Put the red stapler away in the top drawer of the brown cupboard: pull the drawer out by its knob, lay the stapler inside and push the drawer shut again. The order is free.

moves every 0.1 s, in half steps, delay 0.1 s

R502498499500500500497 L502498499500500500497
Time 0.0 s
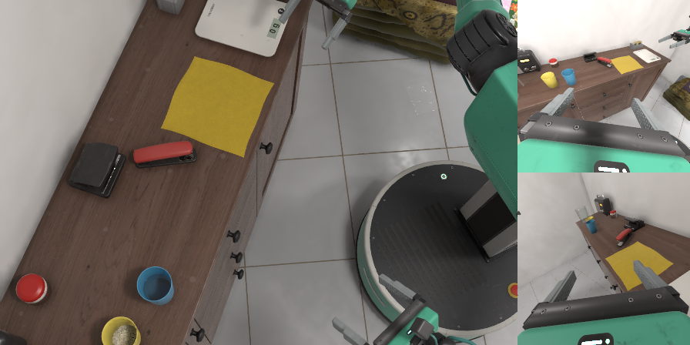C569 R528805450443538428425512565110e640827509 L547781298435544562574516566110e634828236

R490504491496504501500 L496512506502498499500
R470516478492508501493 L486534519503494497496
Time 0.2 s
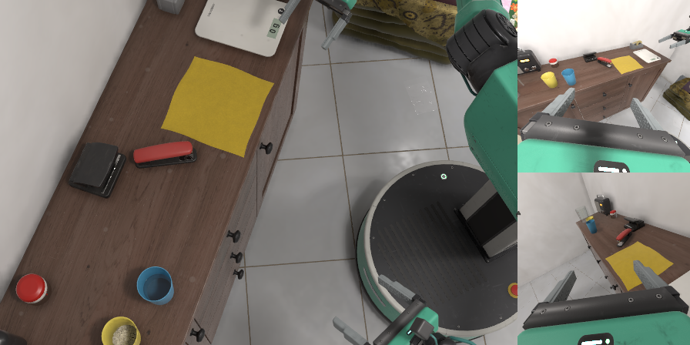C569 R528805450442538428426512566107e640827509 L547781298435544562574516566107e634828236

R451526463487512499500 L475554529504492494500
R437530456487514499496 L469566536506490493495
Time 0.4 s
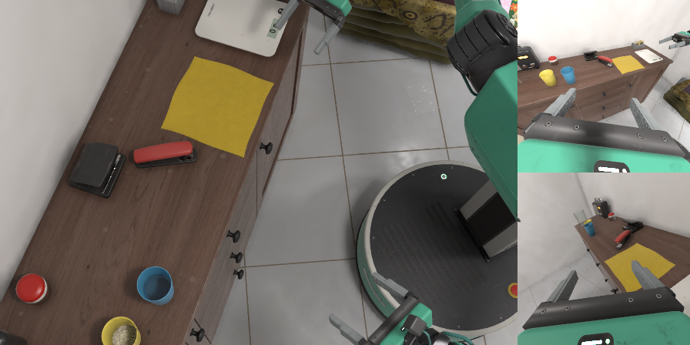C569 R523808447440535428428514568103e638828509 L544786301434544561572514568103e634830238

R429534451487518499500 L464576540508488493500
R424536448488520496495 L463580543508486493496
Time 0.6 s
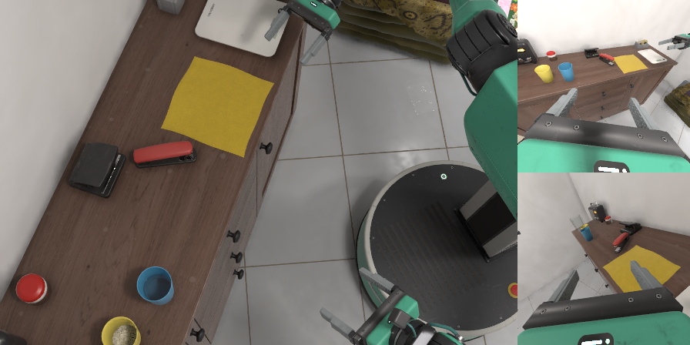C569 R516811442436532430432518571099e634829510 L540794305433545560570510571098e634834241

R423534447491520495500 L461582543505486491500e496548549
R420534445493520492496 L462584545505488491496
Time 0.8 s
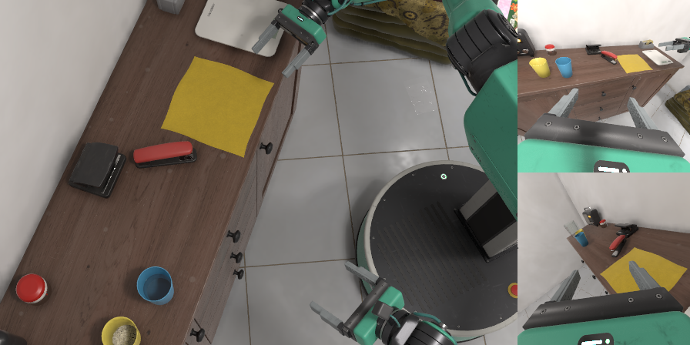C569 R508815436432530433437523574094e627828511 L536803309432545557566506575094e634839245

R420532444497520488500e393504497 L462584545507488491500
R420530445501520487496 L463582543507488491496
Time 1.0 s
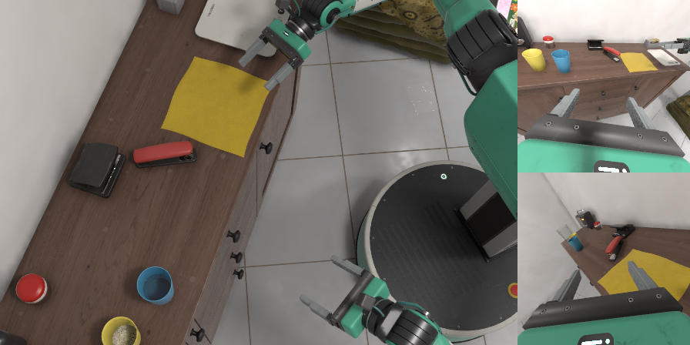C569 R499820430428531437443526578090e617826512 L531812314431547555563502577090e633844251

R420528444507520484500 L464582544507486491500
R422526443510520481497 L464582544506486489496
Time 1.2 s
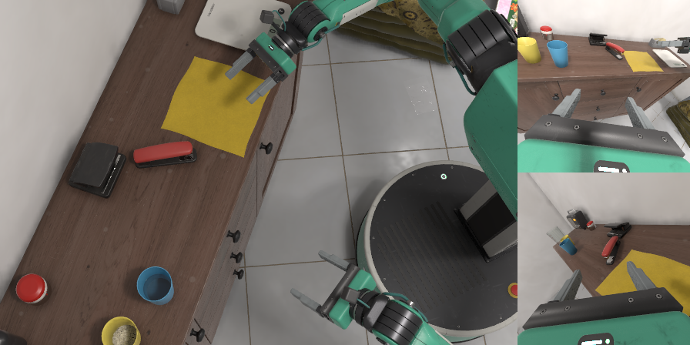C569 R490823423426535443450528582086e605828510 L527822319430548553560498580086e633849256

R428520449513518478500e368460481 L465578542505488490500
R438514458515516477500e378446484 L470572538505490491500
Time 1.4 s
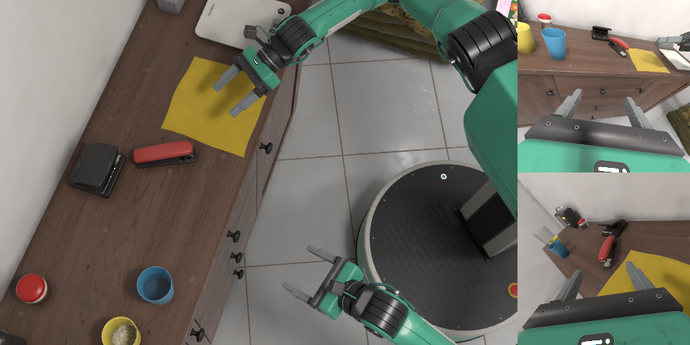C569 R482826417425543449458529586083e592829507 L522831324430550551555493583082e632853262

R446510466515514479500e394472465 L473566536505492491497
R450508466517512478500e404510437 L472568537505490491500
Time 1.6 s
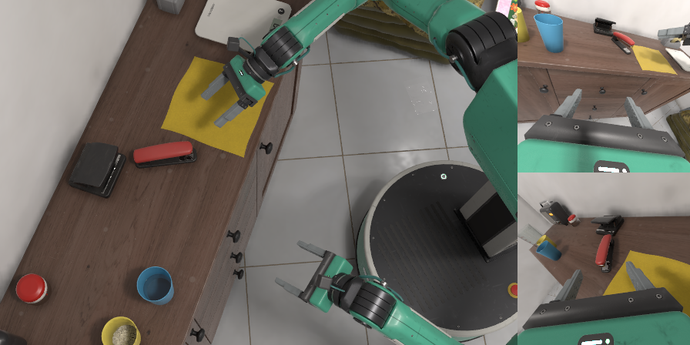C569 R475828413426552456465527590083e578823505 L519839328430551550552490585079e632856267

R449506464518510476495e405518422 L467576541505490491497
R452506465520510475500e406512415 L464582544505490490500
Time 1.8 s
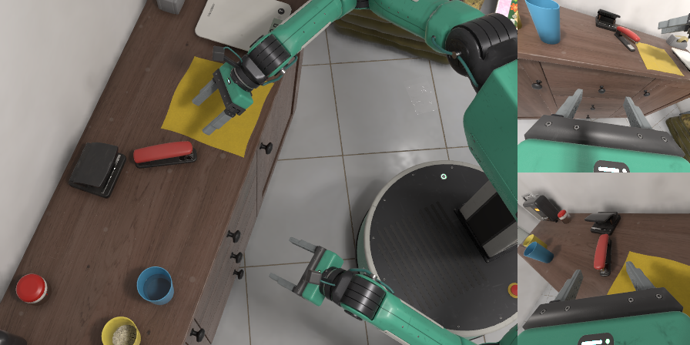C569 R469829409429560463471523593078e568824499 L515847332430552548549487586076e631858272

R456504466522508474500e410504413 L464584544505488490497
R462500470522508474500 L464582544505488490500
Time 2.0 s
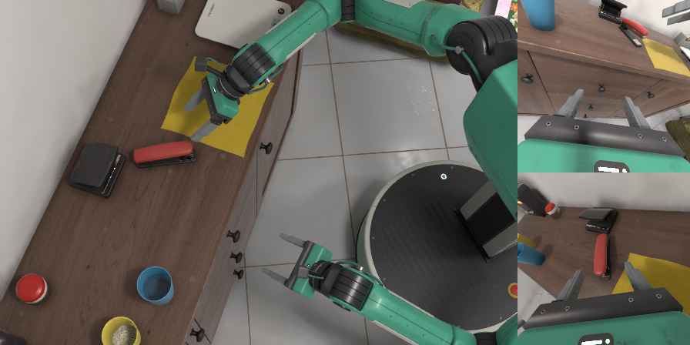C569 R463830406434570471477518596078e559825490 L511856337430554546545483588073e630860279

R466496473522508474500 L466582546506490487500
R471496475521508477500 L468578545506490487500
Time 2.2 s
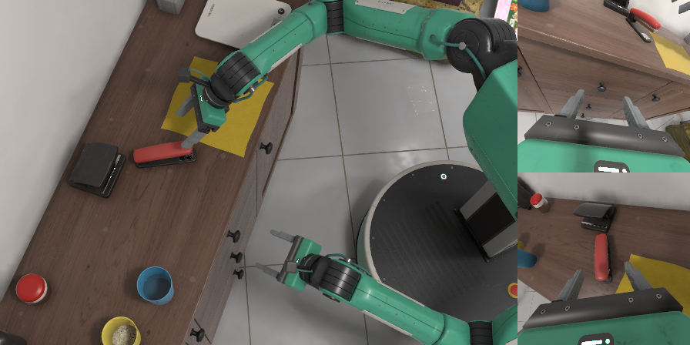C569 R459831403441578479482512598078e550825481 L507865342430556544541480589073e628862285

R476496477518506480497 L470572540505490490497
R481496484514504481500 L476558533503492492500
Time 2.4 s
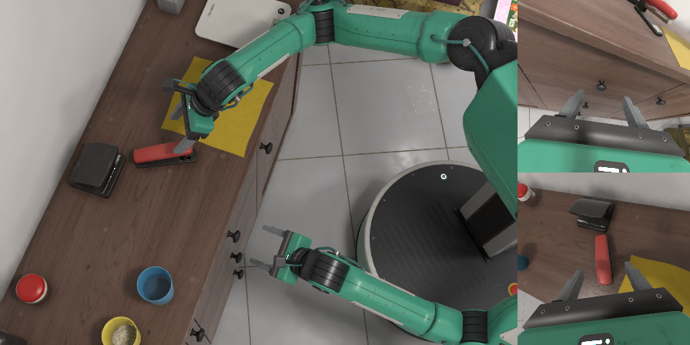C569 R456831400447584487485506599078e542823472 L503874347432559543536476590070e626863291

R487494488511504485500 L481546527502494495500
R494496491508502493500 L491526514500496496500
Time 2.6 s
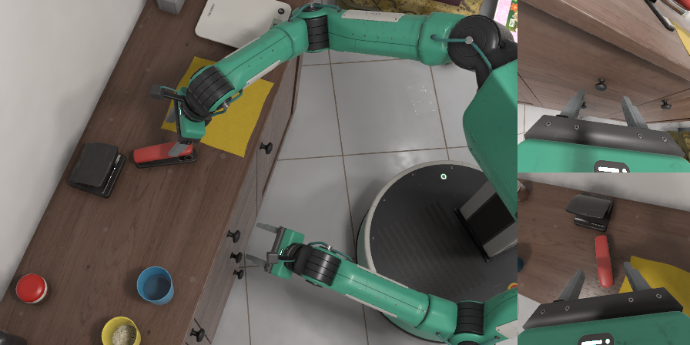C569 R453830399453588492487502599075e538821466 L500881350432560542533474591070e624863296

hold
R502496499
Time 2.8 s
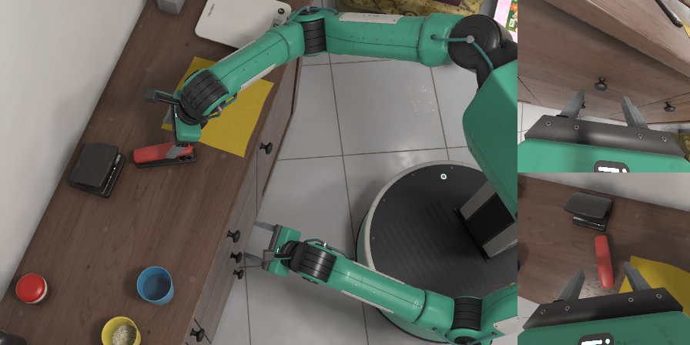C569 R452830398455589495488500599075e536820463 L499883352433561541532473591070e623863299

L501496497
hold
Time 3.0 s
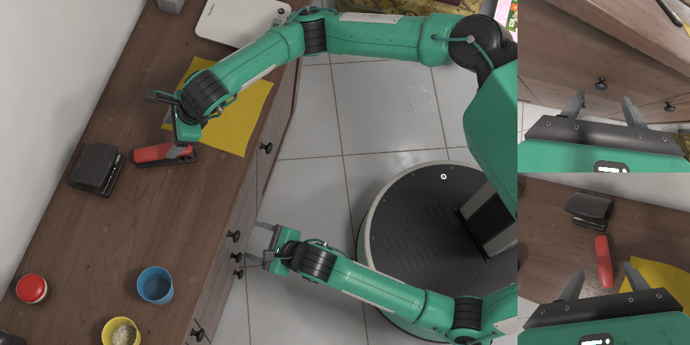C569 R453830398454589495488500599075e535820463 L499883351433561541532473591070e623863299

hold
hold
R504496499
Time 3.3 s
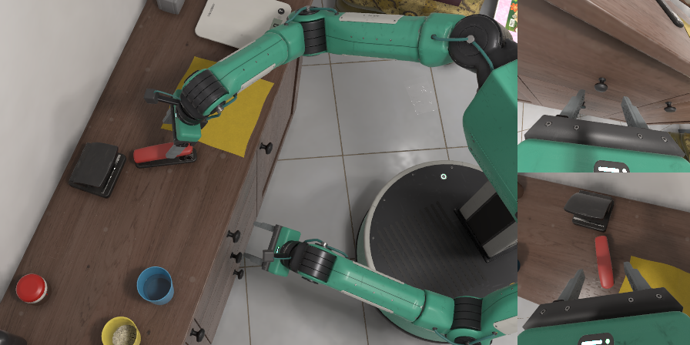C569 R452830398454589495488500599075e535820463 L499883351433561541531473591070e623862299

hold
R504496499
R506494498 L504496499
hold
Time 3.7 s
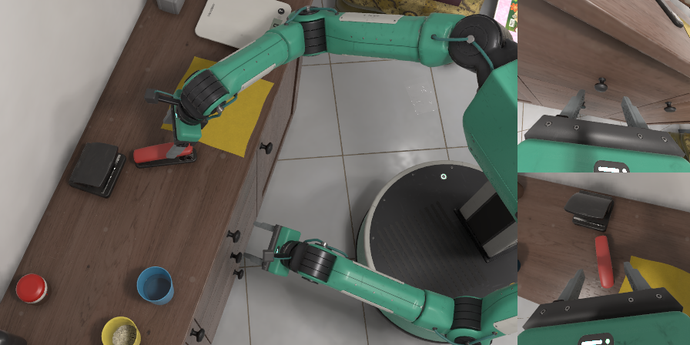C569 R453830398454589495488500599075e535820463 L499883351433561541532473591070e623862299

hold
hold
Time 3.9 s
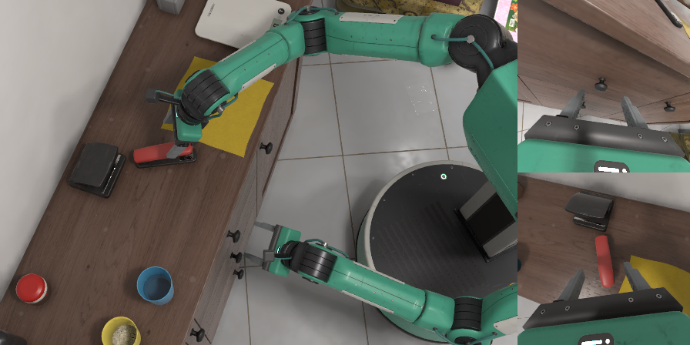C569 R453830398454589494488500599075e535819463 L499883351433561541532473591070e623863299

R493520498 L490512506
R484546498 L478526511
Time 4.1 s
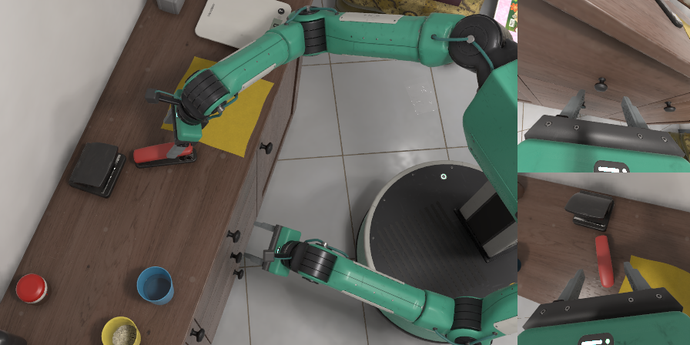C569 R453830398454589494488500599075e535819463 L499883351433561541531473591070e623863299

R477566496500502500500 L472532515
R474570495 L472530515
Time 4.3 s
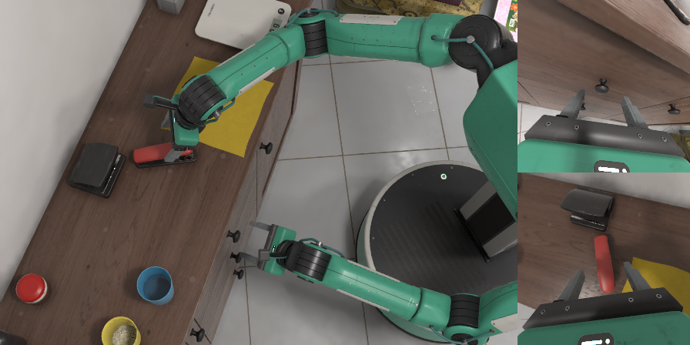C569 R450837398454589495488500599075e536821462 L496887353433561541531473591070e621862300

R479560495 L477526513
R484542498 L481518512
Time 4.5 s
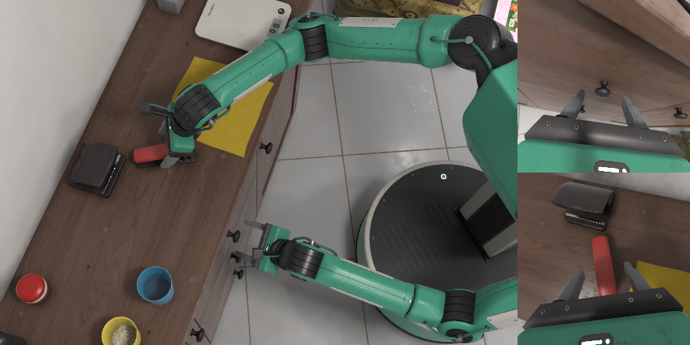C569 R447845397455589495488500599075e537823461 L492890354433561541531473591070e618860302

R486530497 L483516511
R488526498 L485514510
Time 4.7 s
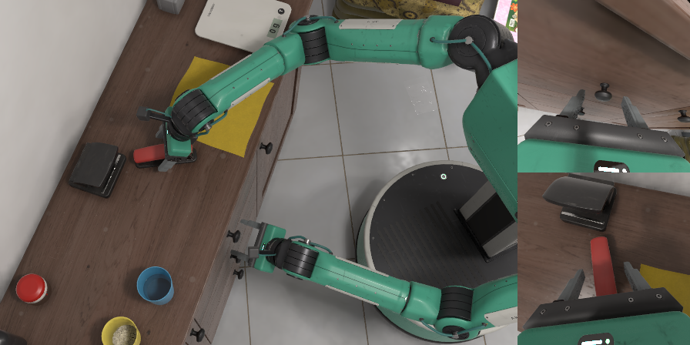C569 R445849397454589495488500599075e537824460 L490892355432561541531473591070e616859304

R495516498 L491508506
hold
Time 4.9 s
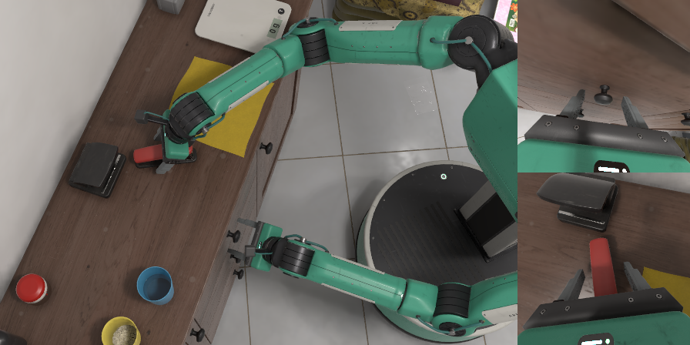C569 R444852397455589495488500599075e537825459 L488894356432561541531473591070e614858306

hold
R503496501500500500460 L504496499501500502460
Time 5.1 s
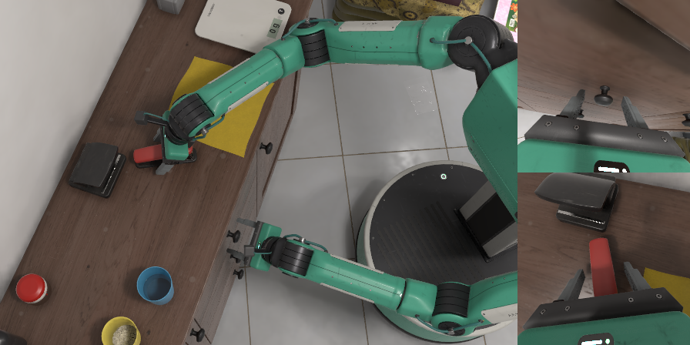C569 R444852397454589495488500599075e537825459 L488894357432561541531473591070e614858306

R503496501500500500460 L502498499500500500460
R502496499500500500460 L502498499500500500460
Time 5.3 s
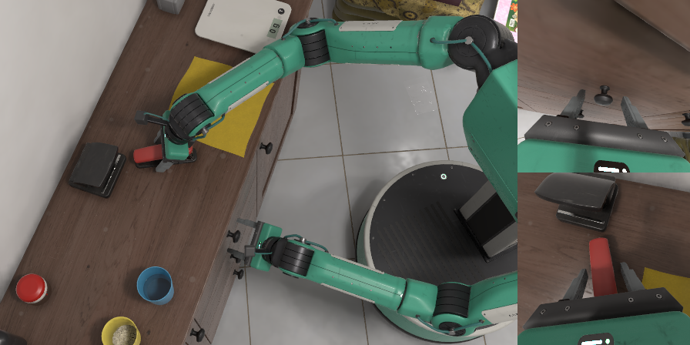C569 R444852397454589495488500599052e537825459 L488894356432561541531473591057e614858306

R502496499500500500460 L503496501500500500460
L504496500500500500490
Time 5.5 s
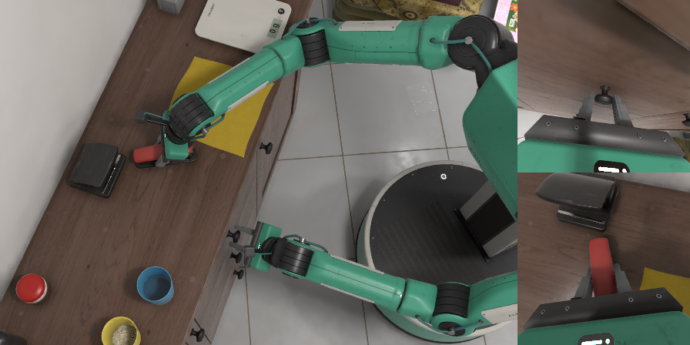C569 R444852397455589495488500599035e537825459 L488894356432561541531473591033e614858306

L504496500500500500490
L504496500500500500490
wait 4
R502472499500498500500 L525496492
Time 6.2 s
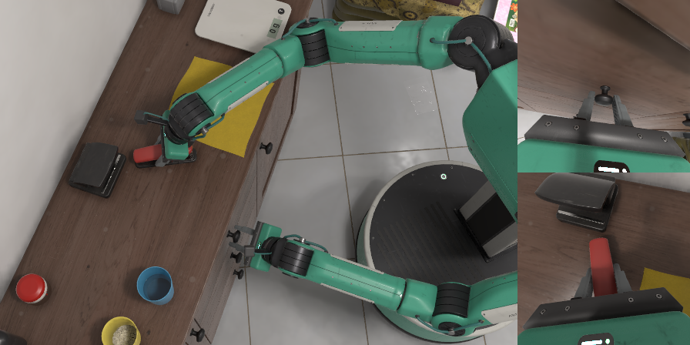C569 R444852397454589495488500599035e537825459 L488894356432561541531474591034e614858306

R505446496500494500500e491488493 L549496483
R521422487498486501500 L576496474
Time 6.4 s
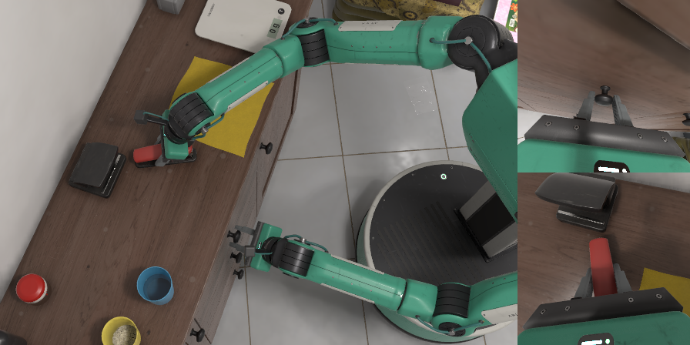C569 R443851397455589495488500599035e537825459 L489894356432561541531474591034e615859305

R536414477499478503500 L591496468e578538469
R552434469501470502500 L598496466
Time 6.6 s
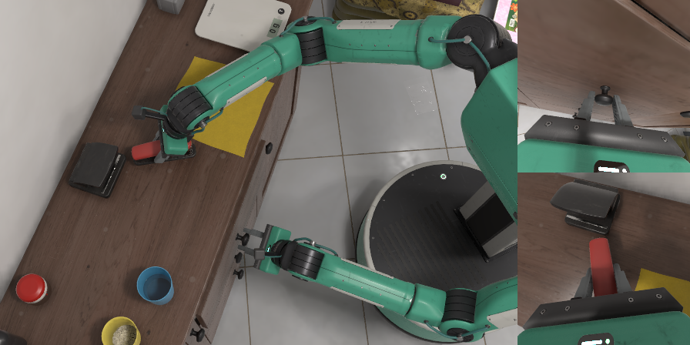C569 R445843396455589492483501599035e536823459 L496894354432561541531474591034e622863302

R566464459500466500500 L596498464
R572486452500466500500 L594498465
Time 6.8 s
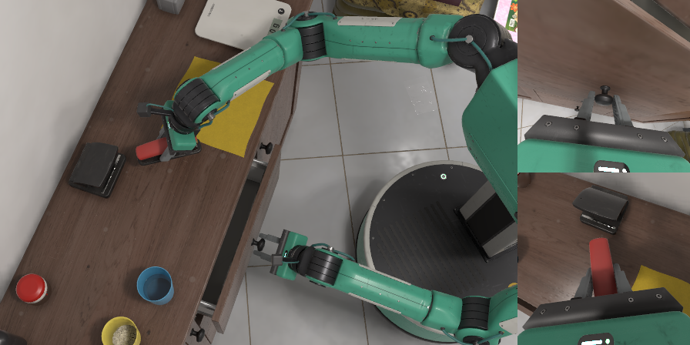C569 R450836393456589487473500596035e536821461 L507894350432561541532474591034e632867298

R575494451500466500500 L596498464
R577496450500464500500 L597498462
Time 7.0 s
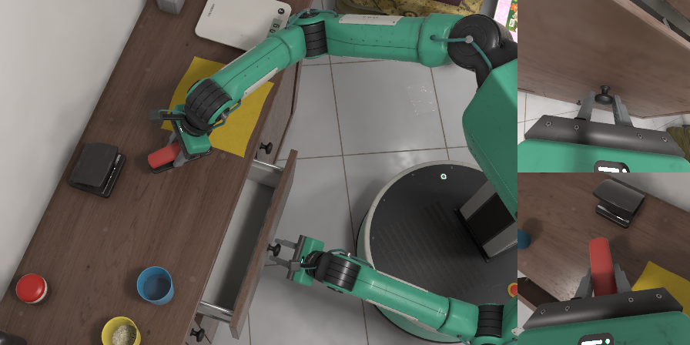C569 R457834388458589482461500592035e537822463 L516894347432561541532474591034e641870295

R580496451500464500500 L597498462
R578498452500466500500 L589498465
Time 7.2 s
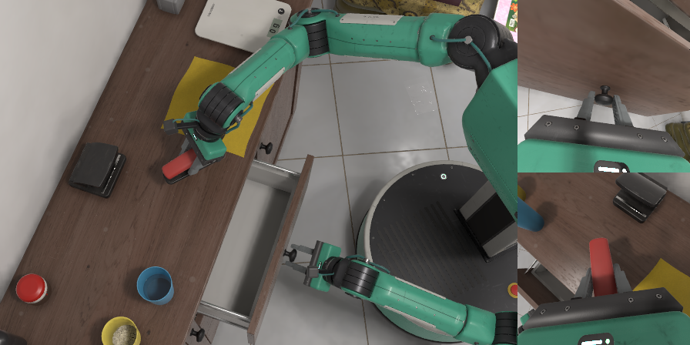C569 R465834383460589477449500586035e538822464 L527894344432561541532474591034e651871290

R575498451500466500500 L582498468
R573496452500466500500e505516491 L566500472
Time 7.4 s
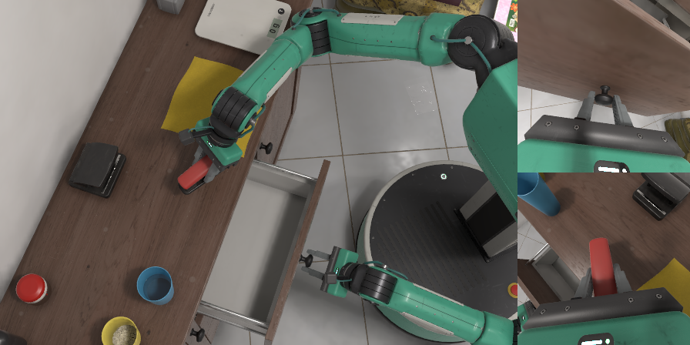C569 R474835378464589472438500579035e539823465 L536894340432561541532474591034e660872287

R571496457500468500500 L548500479
R557498465500474500500 L525500488
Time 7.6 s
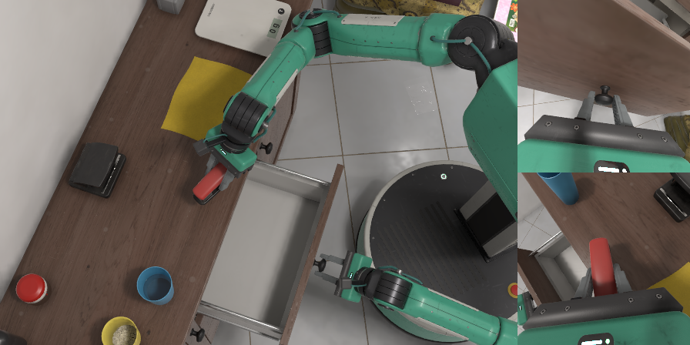C569 R481834373467589468429500570035e539825464 L544894338432561541532474591034e668872284

R540496476500482500500 L510500492
R523496487
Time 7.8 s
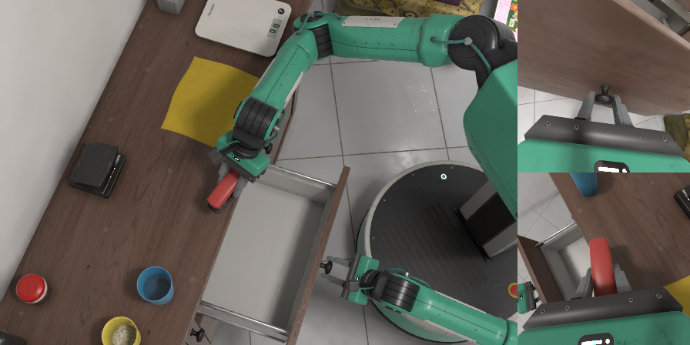C569 R488834369471589464422499562035e540826463 L547894337432561541532474591034e670872283

hold
hold
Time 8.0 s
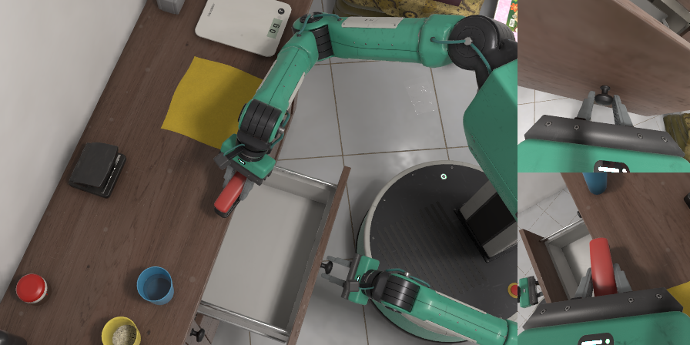C569 R490834367473589463420500559035e540826463 L547894337432561541532474591034e670872283

hold
hold
R526504483500490500500
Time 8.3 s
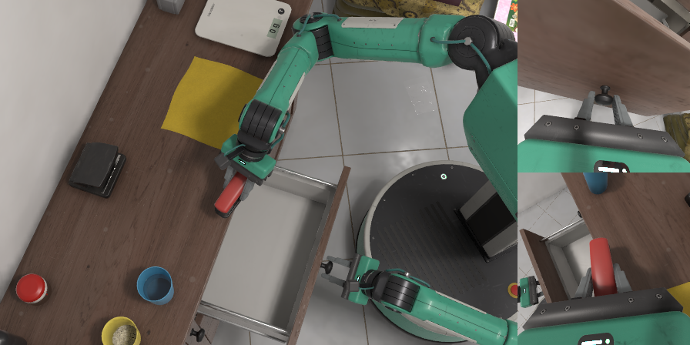C569 R490835367473589463420500560035e540826463 L547894337432561541532474591034e670872283

R549514466500482500500
R567528452500476500500
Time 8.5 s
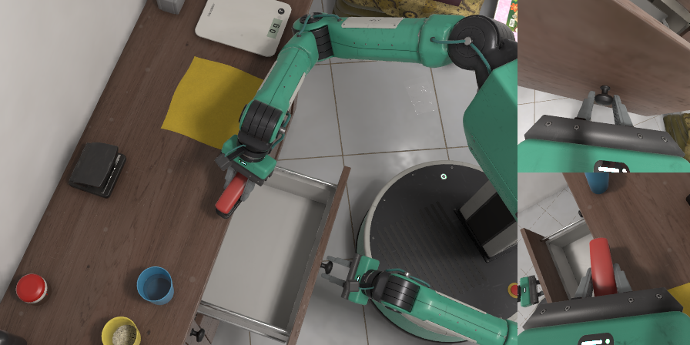C569 R492835366474589462418500557035e540827463 L547894337432561541532474591034e670872283

R575540445500472500500
R570556442500472500500
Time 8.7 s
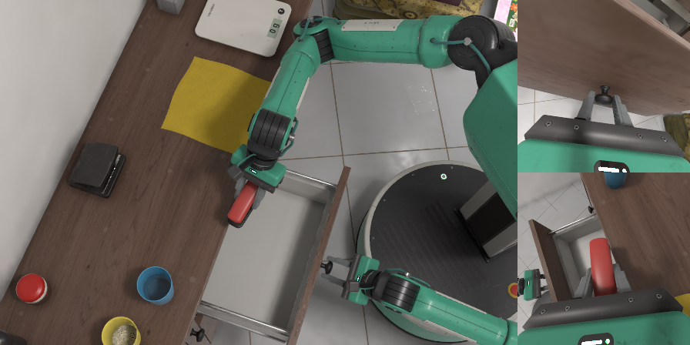C569 R499838361477589460413500550035e540829461 L547894337432561541532474591034e670872283

R558568440498476501500
R539582446498480501500
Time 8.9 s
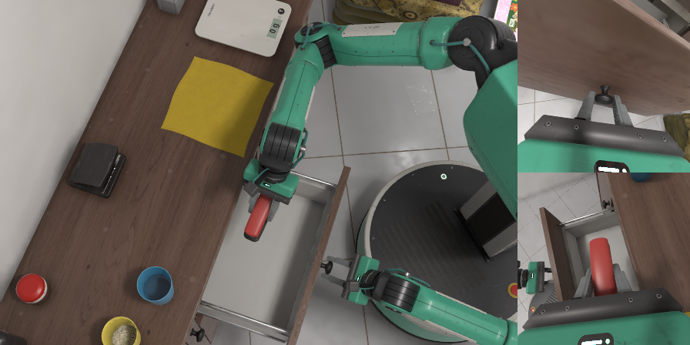C569 R506844355481589458409500540035e542832459 L547894337432561541532474591034e670872283

R522588453500486500500
R508594460500490500500
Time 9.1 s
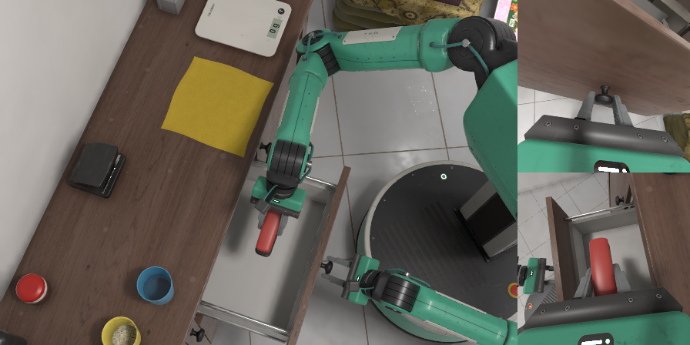C569 R511854349485589457406500533035e544836456 L547894337432561541532474591034e670872283

R501598463
R494600468498496501500
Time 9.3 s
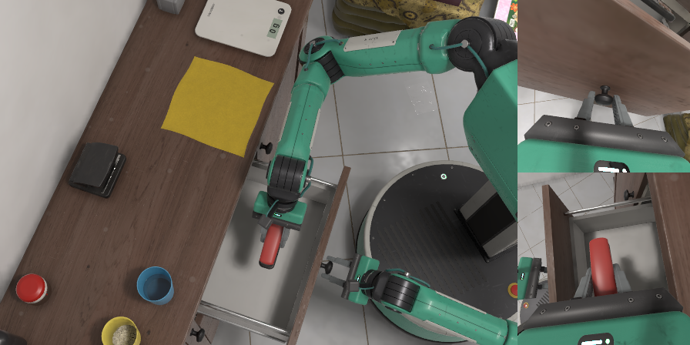C569 R512864344487589456404500529035e546840454 L547894337432561541532474591034e670872283

R493598471500496500500e523536472
R494600479
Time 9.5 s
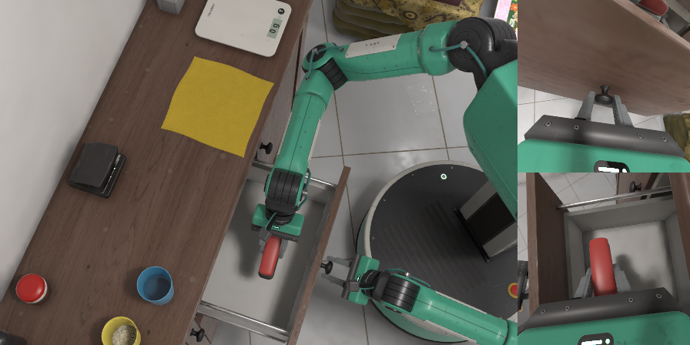C569 R511875341488589456404500527035e548843451 L547894337432561541532474591034e670872283

R497600488
R499592496
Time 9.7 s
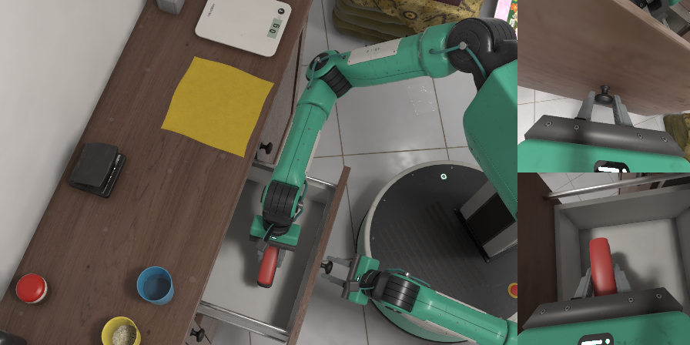C569 R511887338489589456403501526035e551847448 L547894337432561541532474591034e670872283

R500576500
R501552502
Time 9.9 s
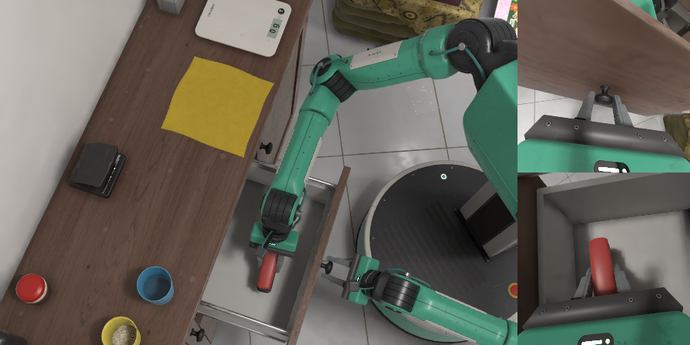C569 R510897338488589456403500526035e553850447 L547894337432561541532474591034e670872283

R501532502
R501524502
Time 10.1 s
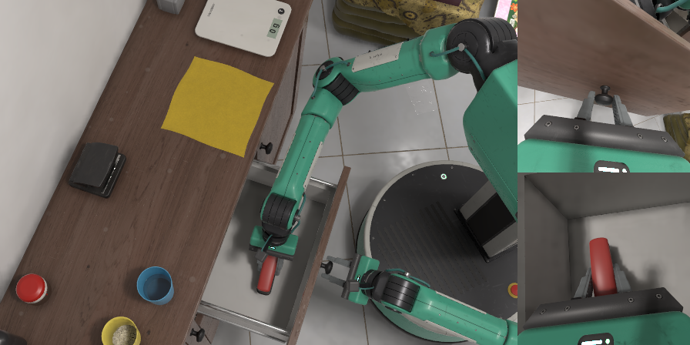C569 R510904338488589456403500526035e555851447 L547894337432561541532474591034e670872283

R502520499
R502512499
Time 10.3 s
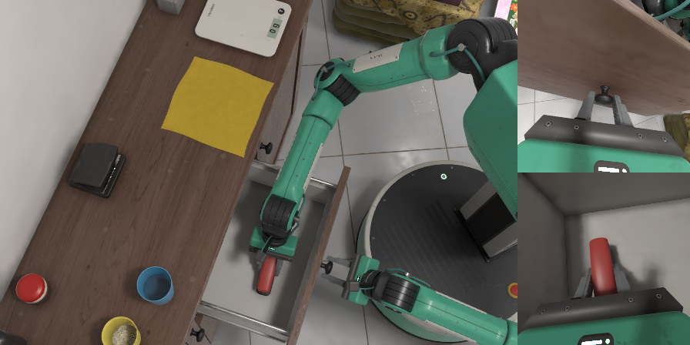C569 R510907338488589456403500526035e556852446 L547894337432561541532474591034e670872283

hold
hold
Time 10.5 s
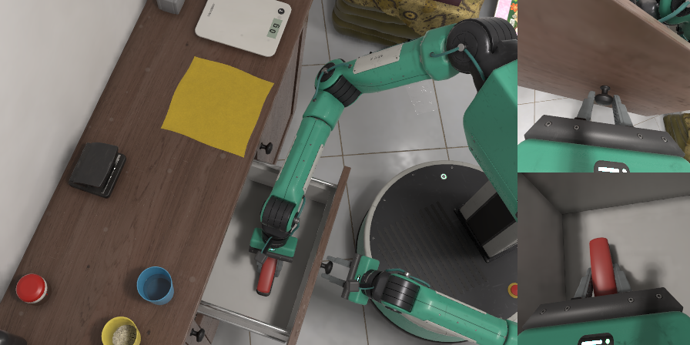C569 R510908338488589456403500526035e556852446 L547894337432561541532474591034e670872283

R502500499500500500527
hold
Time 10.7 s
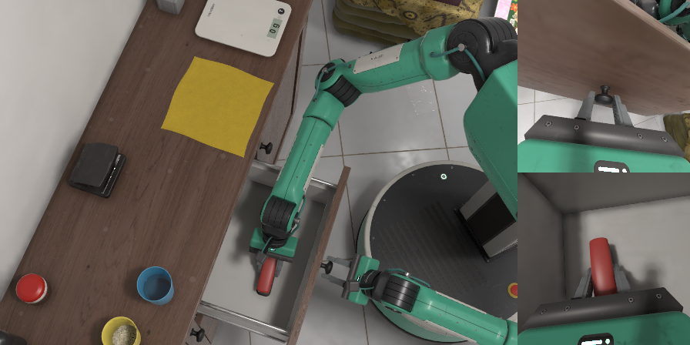C569 R510908338488589456403500526035e556852446 L547894337432561541532474591034e670872283

hold
hold
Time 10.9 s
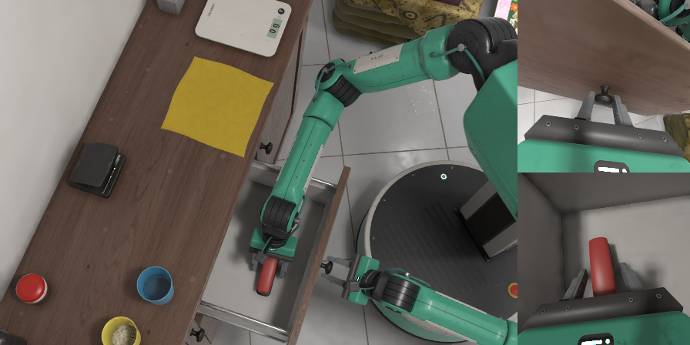C569 R510909338488589456403500526062e556853446 L547894337432561541532474591034e670872283

R503482501
R504454505
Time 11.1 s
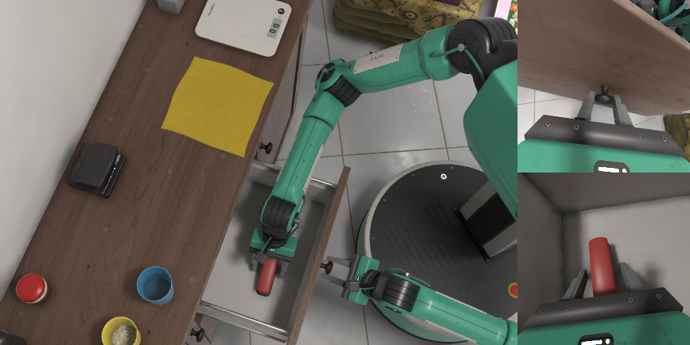C569 R510909338488589456403500526062e556853446 L547894337432561541532474591034e670872283

R504426509
R505404513
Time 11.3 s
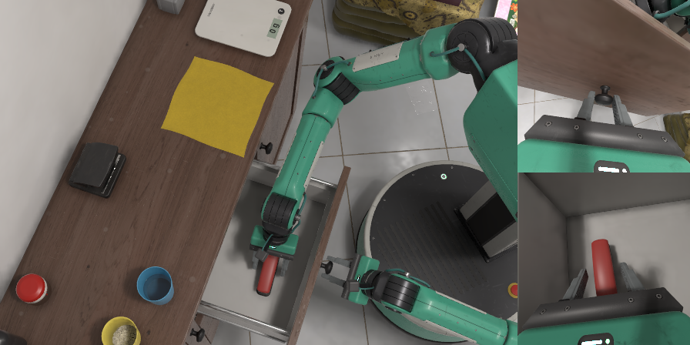C569 R511903339488589456404500526062e555851447 L547894337432561541532474591034e670872283

R506392515
R507386517500498500500 L504500494502498499500
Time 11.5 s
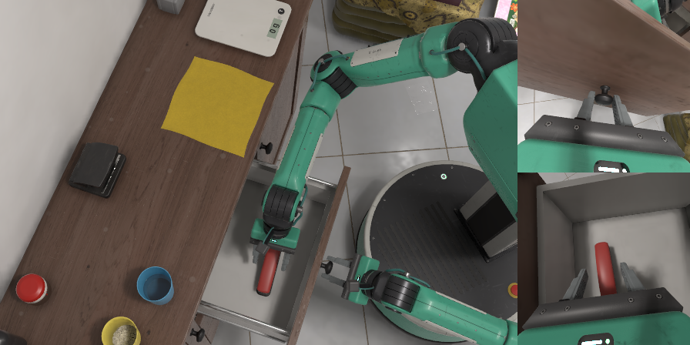C569 R511892340488589456404500526062e553849450 L547894337432561541532474591034e670872283

R508384516
R511388517e475470508
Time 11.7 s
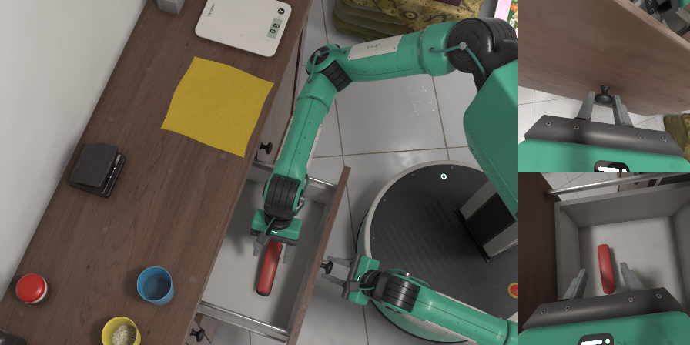C569 R511879342488589455403500526062e550845452 L547894337432561541532474591034e670872283

R512390519e477472507
R517388521
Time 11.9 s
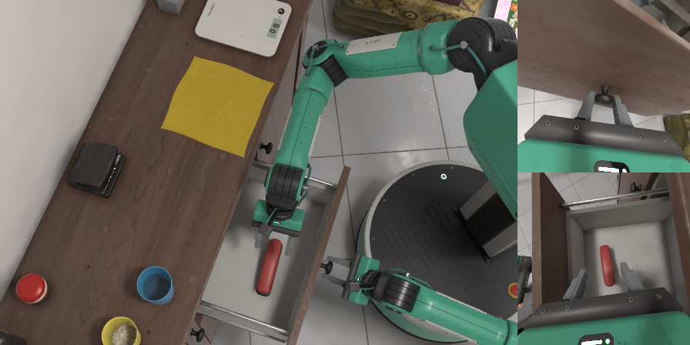C569 R512868344488589455403500526062e548842454 L547894337432561541532474591034e670872283

R525392525
R531398529
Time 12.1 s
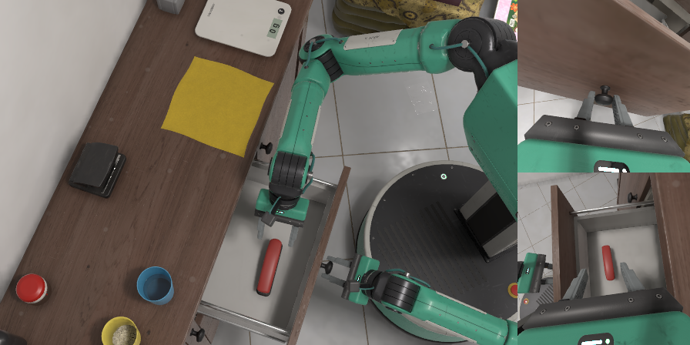C569 R514856347488589455404500526062e545838455 L547894337432561541532474591034e670872283

R534412527
R531434524
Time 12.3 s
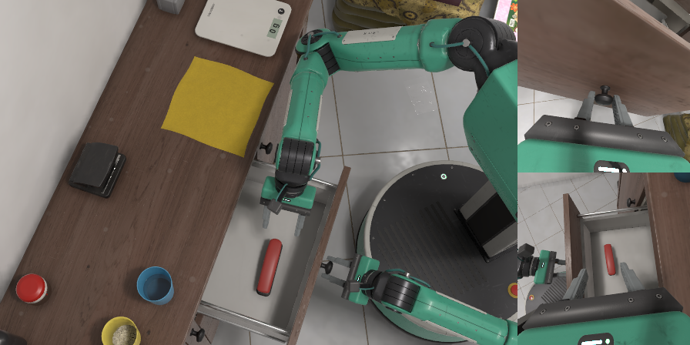C569 R517845350488589455404500526062e543835457 L547894337432561541532474591034e670872283

R523460515
R511482506
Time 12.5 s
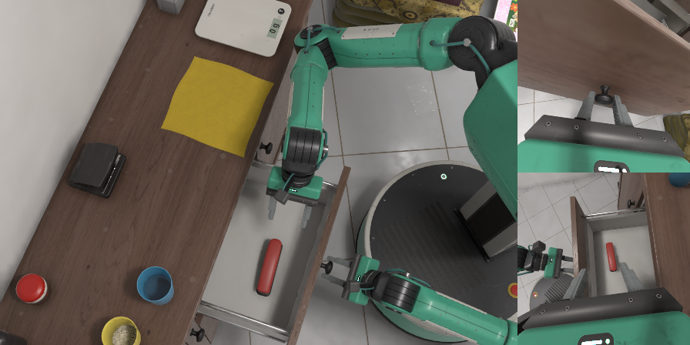C569 R520839352488589455404500526062e541832458 L547894337432561541532474591034e670872283

hold
hold
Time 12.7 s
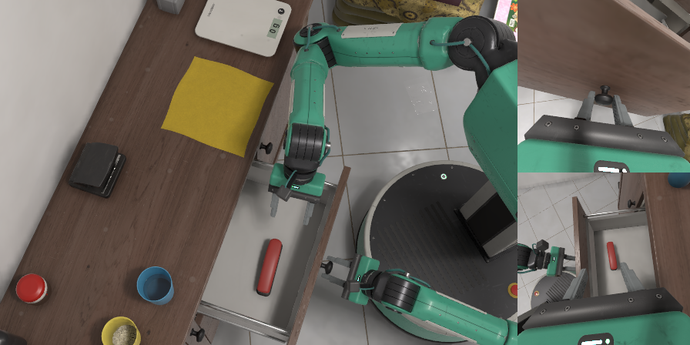C569 R521838353488589455404500526062e541831459 L547894337432561541532474591034e670872283

hold
R504498499501500502500
L500500496
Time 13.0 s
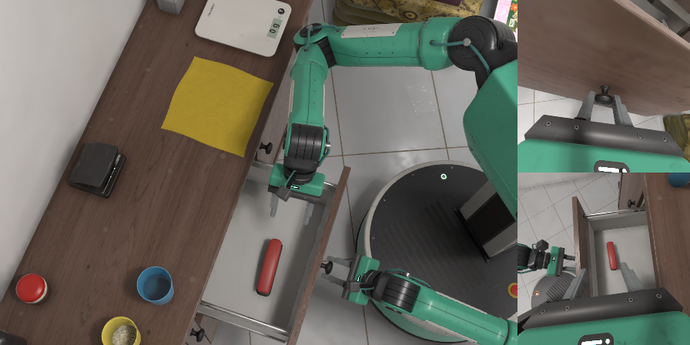C569 R521838353488589455404500526062e541831459 L547894337432561541532474591034e671872283

L482500503
L458500512
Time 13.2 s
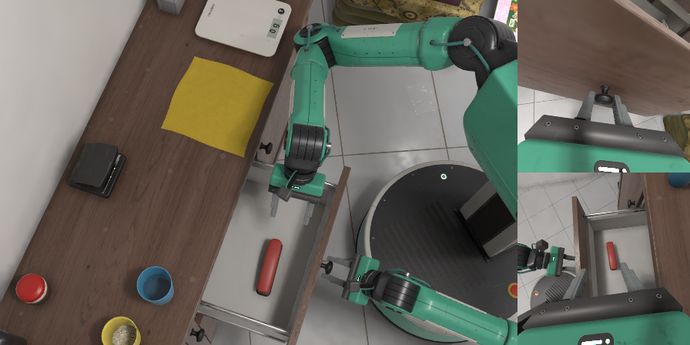C569 R521838353488589456404500526062e541831459 L547894337432561541532474591034e670872283

L427500522
L409498530
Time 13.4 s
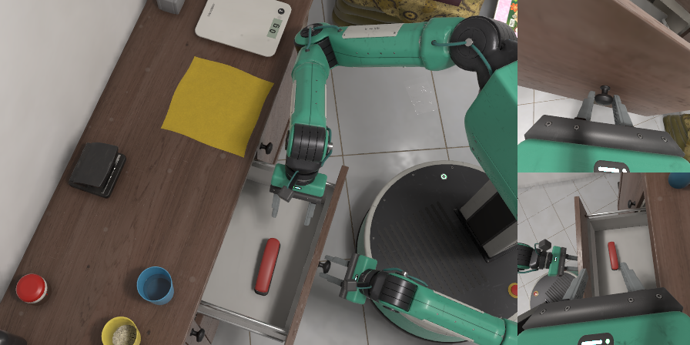C569 R521838353487589456403499526062e541831459 L544894338432561541532474591034e667872284

R500500500 L401498533
L403498532
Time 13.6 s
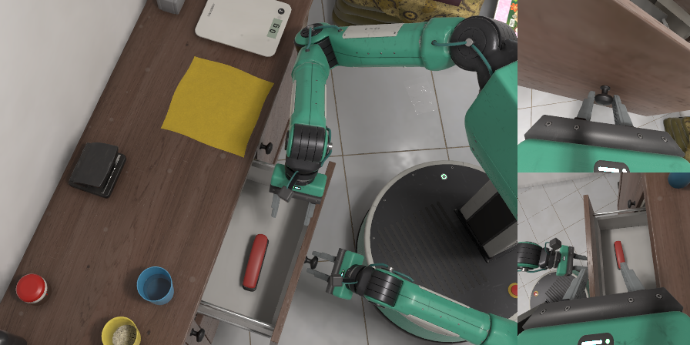C569 R521838353488589456404500526062e541831459 L535894341433561541532474591034e658872288

L404498534
R500498500 L404498534
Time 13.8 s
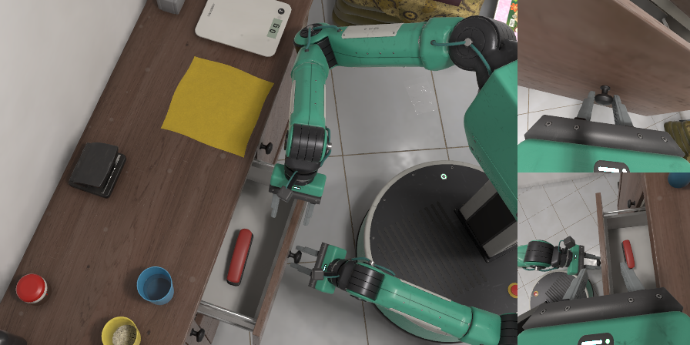C569 R521838353488589456404500526062e541831459 L525894344433561541532474591034e648871292

L404498534
L407498532500500500500
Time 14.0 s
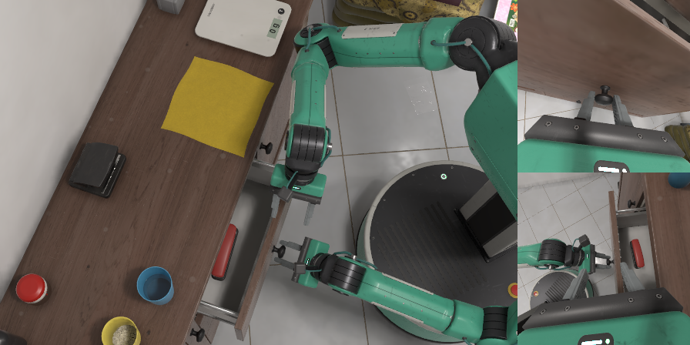C569 R521838353488589456404500526062e541831458 L515894348433561541532474591034e639869296

L417498530
L427498529
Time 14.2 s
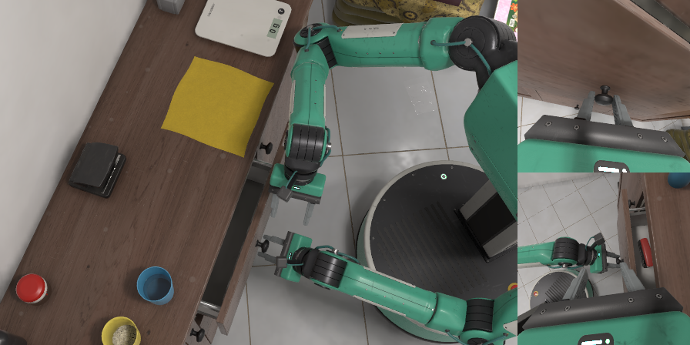C569 R521838353488589456404500526062e541831459 L504894351433561541532474591034e629866299

L442498523
L457498517
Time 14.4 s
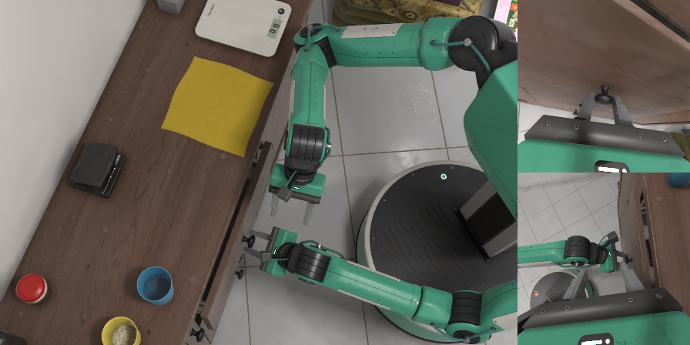C569 R521838353488589456404500526062e541831459 L496894354433561541532474591034e621862303

L469498514
L477498511
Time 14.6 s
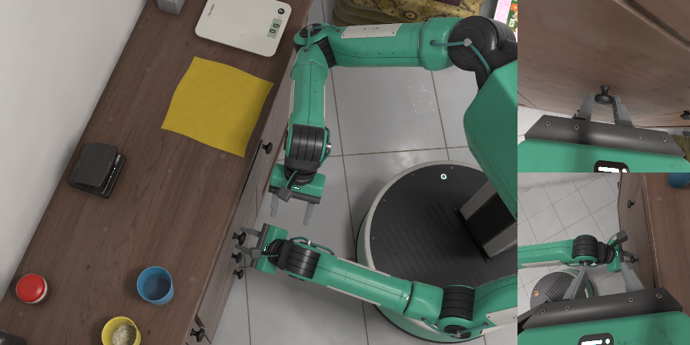C569 R521838353488589456404500526062e541831459 L491894355433561541532474591034e617859305

L488498507
hold
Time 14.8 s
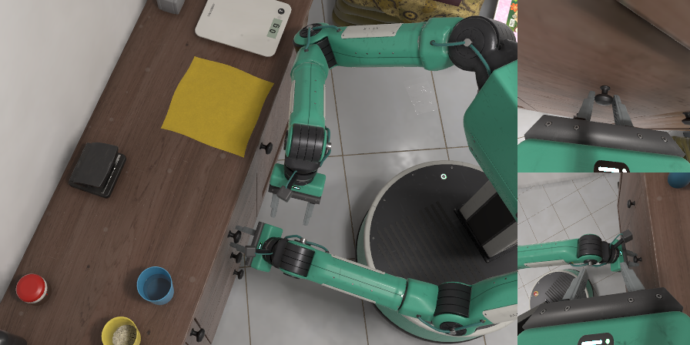C569 R521838353488589456404500526062e541831459 L488894356432561541532474591034e614858306

L497496503
hold
L497496503503500501531
hold
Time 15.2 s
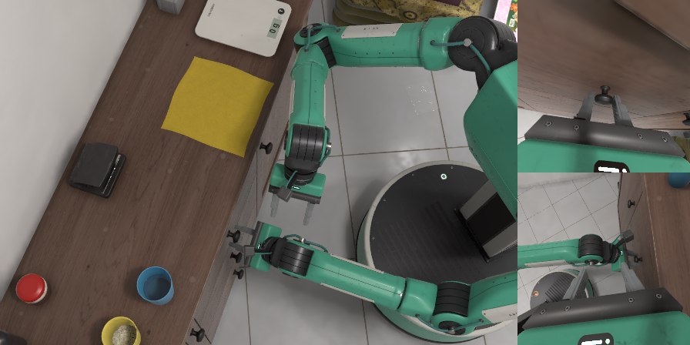C569 R521838353488589456404500526062e541831459 L488894356433562541532474591034e614858306

L497498503
R504498499
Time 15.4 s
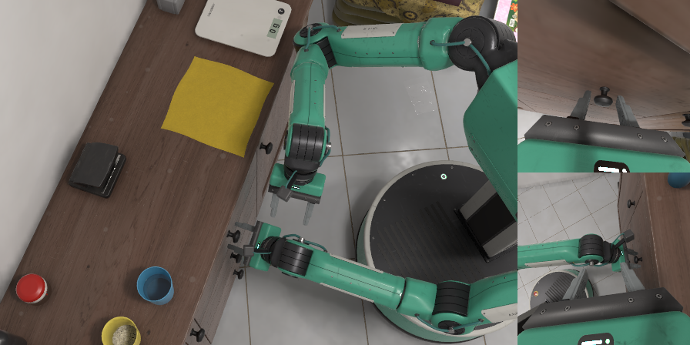C569 R521838353488589456404500526062e541831459 L488894357432561541532473591059e613857307

L509496496
L530492488
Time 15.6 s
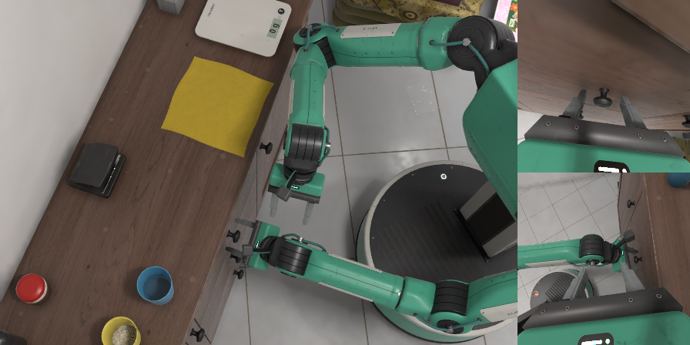C569 R521838353488589456404500526062e541831459 L487894357432561542532473591065e613857307

L557490480
L581486470
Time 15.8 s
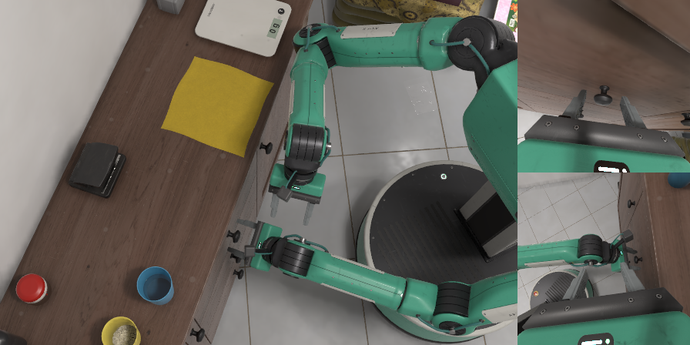C569 R521838353488589456403500526062e541831459 L490894356432561542532473591065e616859306

L592484466
L582486468500500500500
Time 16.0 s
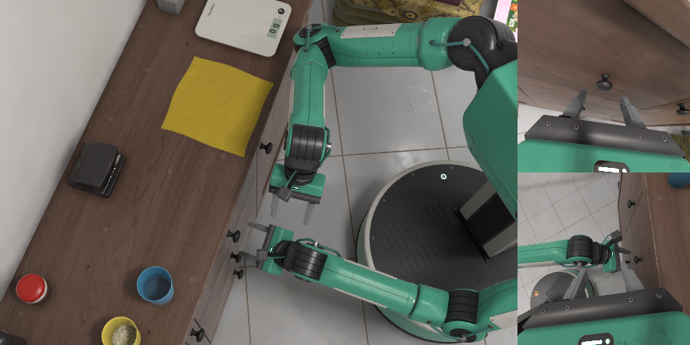C569 R521838353488589456403500526062e541831459 L498892353432561542532473591065e623863302

R502498499 L560490476
L532494489
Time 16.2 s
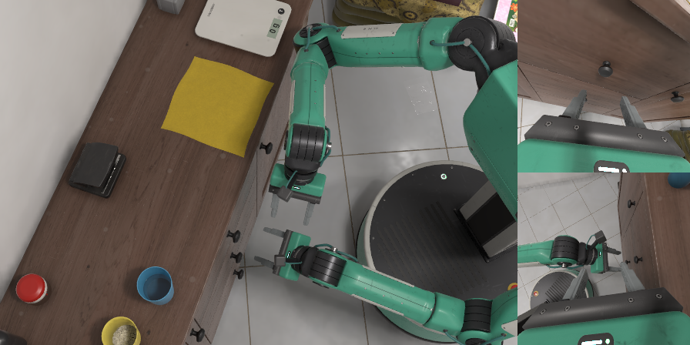C569 R521838353488589456404500526062e541831459 L507891350432561541532473591065e632867298

hold
hold
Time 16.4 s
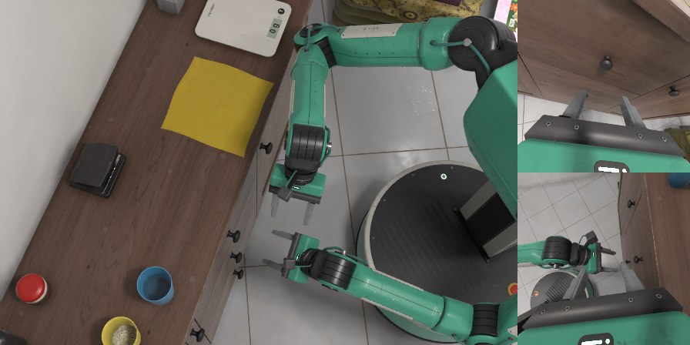C569 R521838353488589456404500526062e541831459 L511890349432561541532473591065e635868296

hold
hold
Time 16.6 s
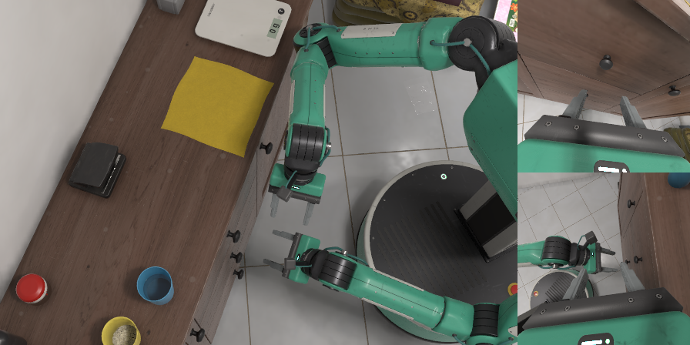C569 R521838353488589456404500526062e541831459 L511890349433561542532473591065e635868296

hold
hold
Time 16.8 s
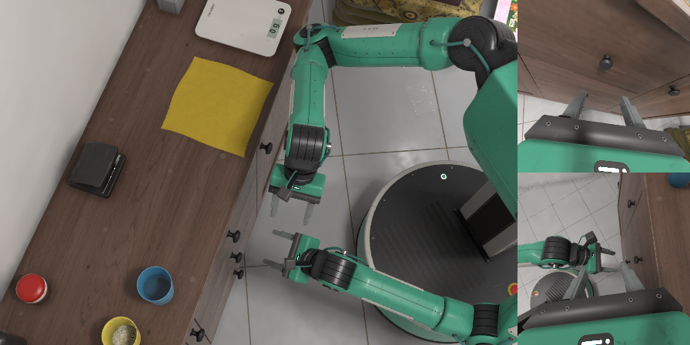C569 R521838353488589456404500526062e541831459 L511890349433561542532473591065e635868296

hold
hold
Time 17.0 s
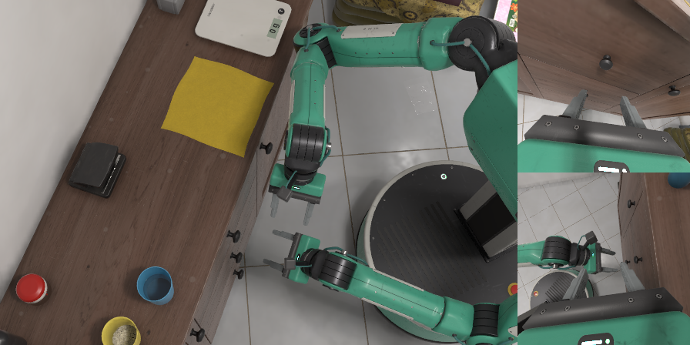C569 R521838353488589456404500526062e541831459 L511890349433561542532473591065e635868296

hold
hold
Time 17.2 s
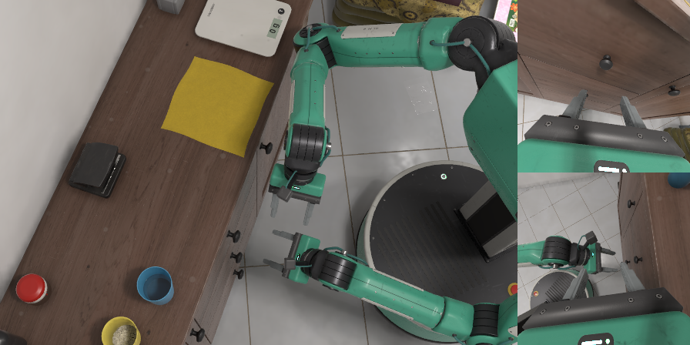C569 R521838353488589456404500526062e541831459 L511890349433561542532473591065e635868296

done
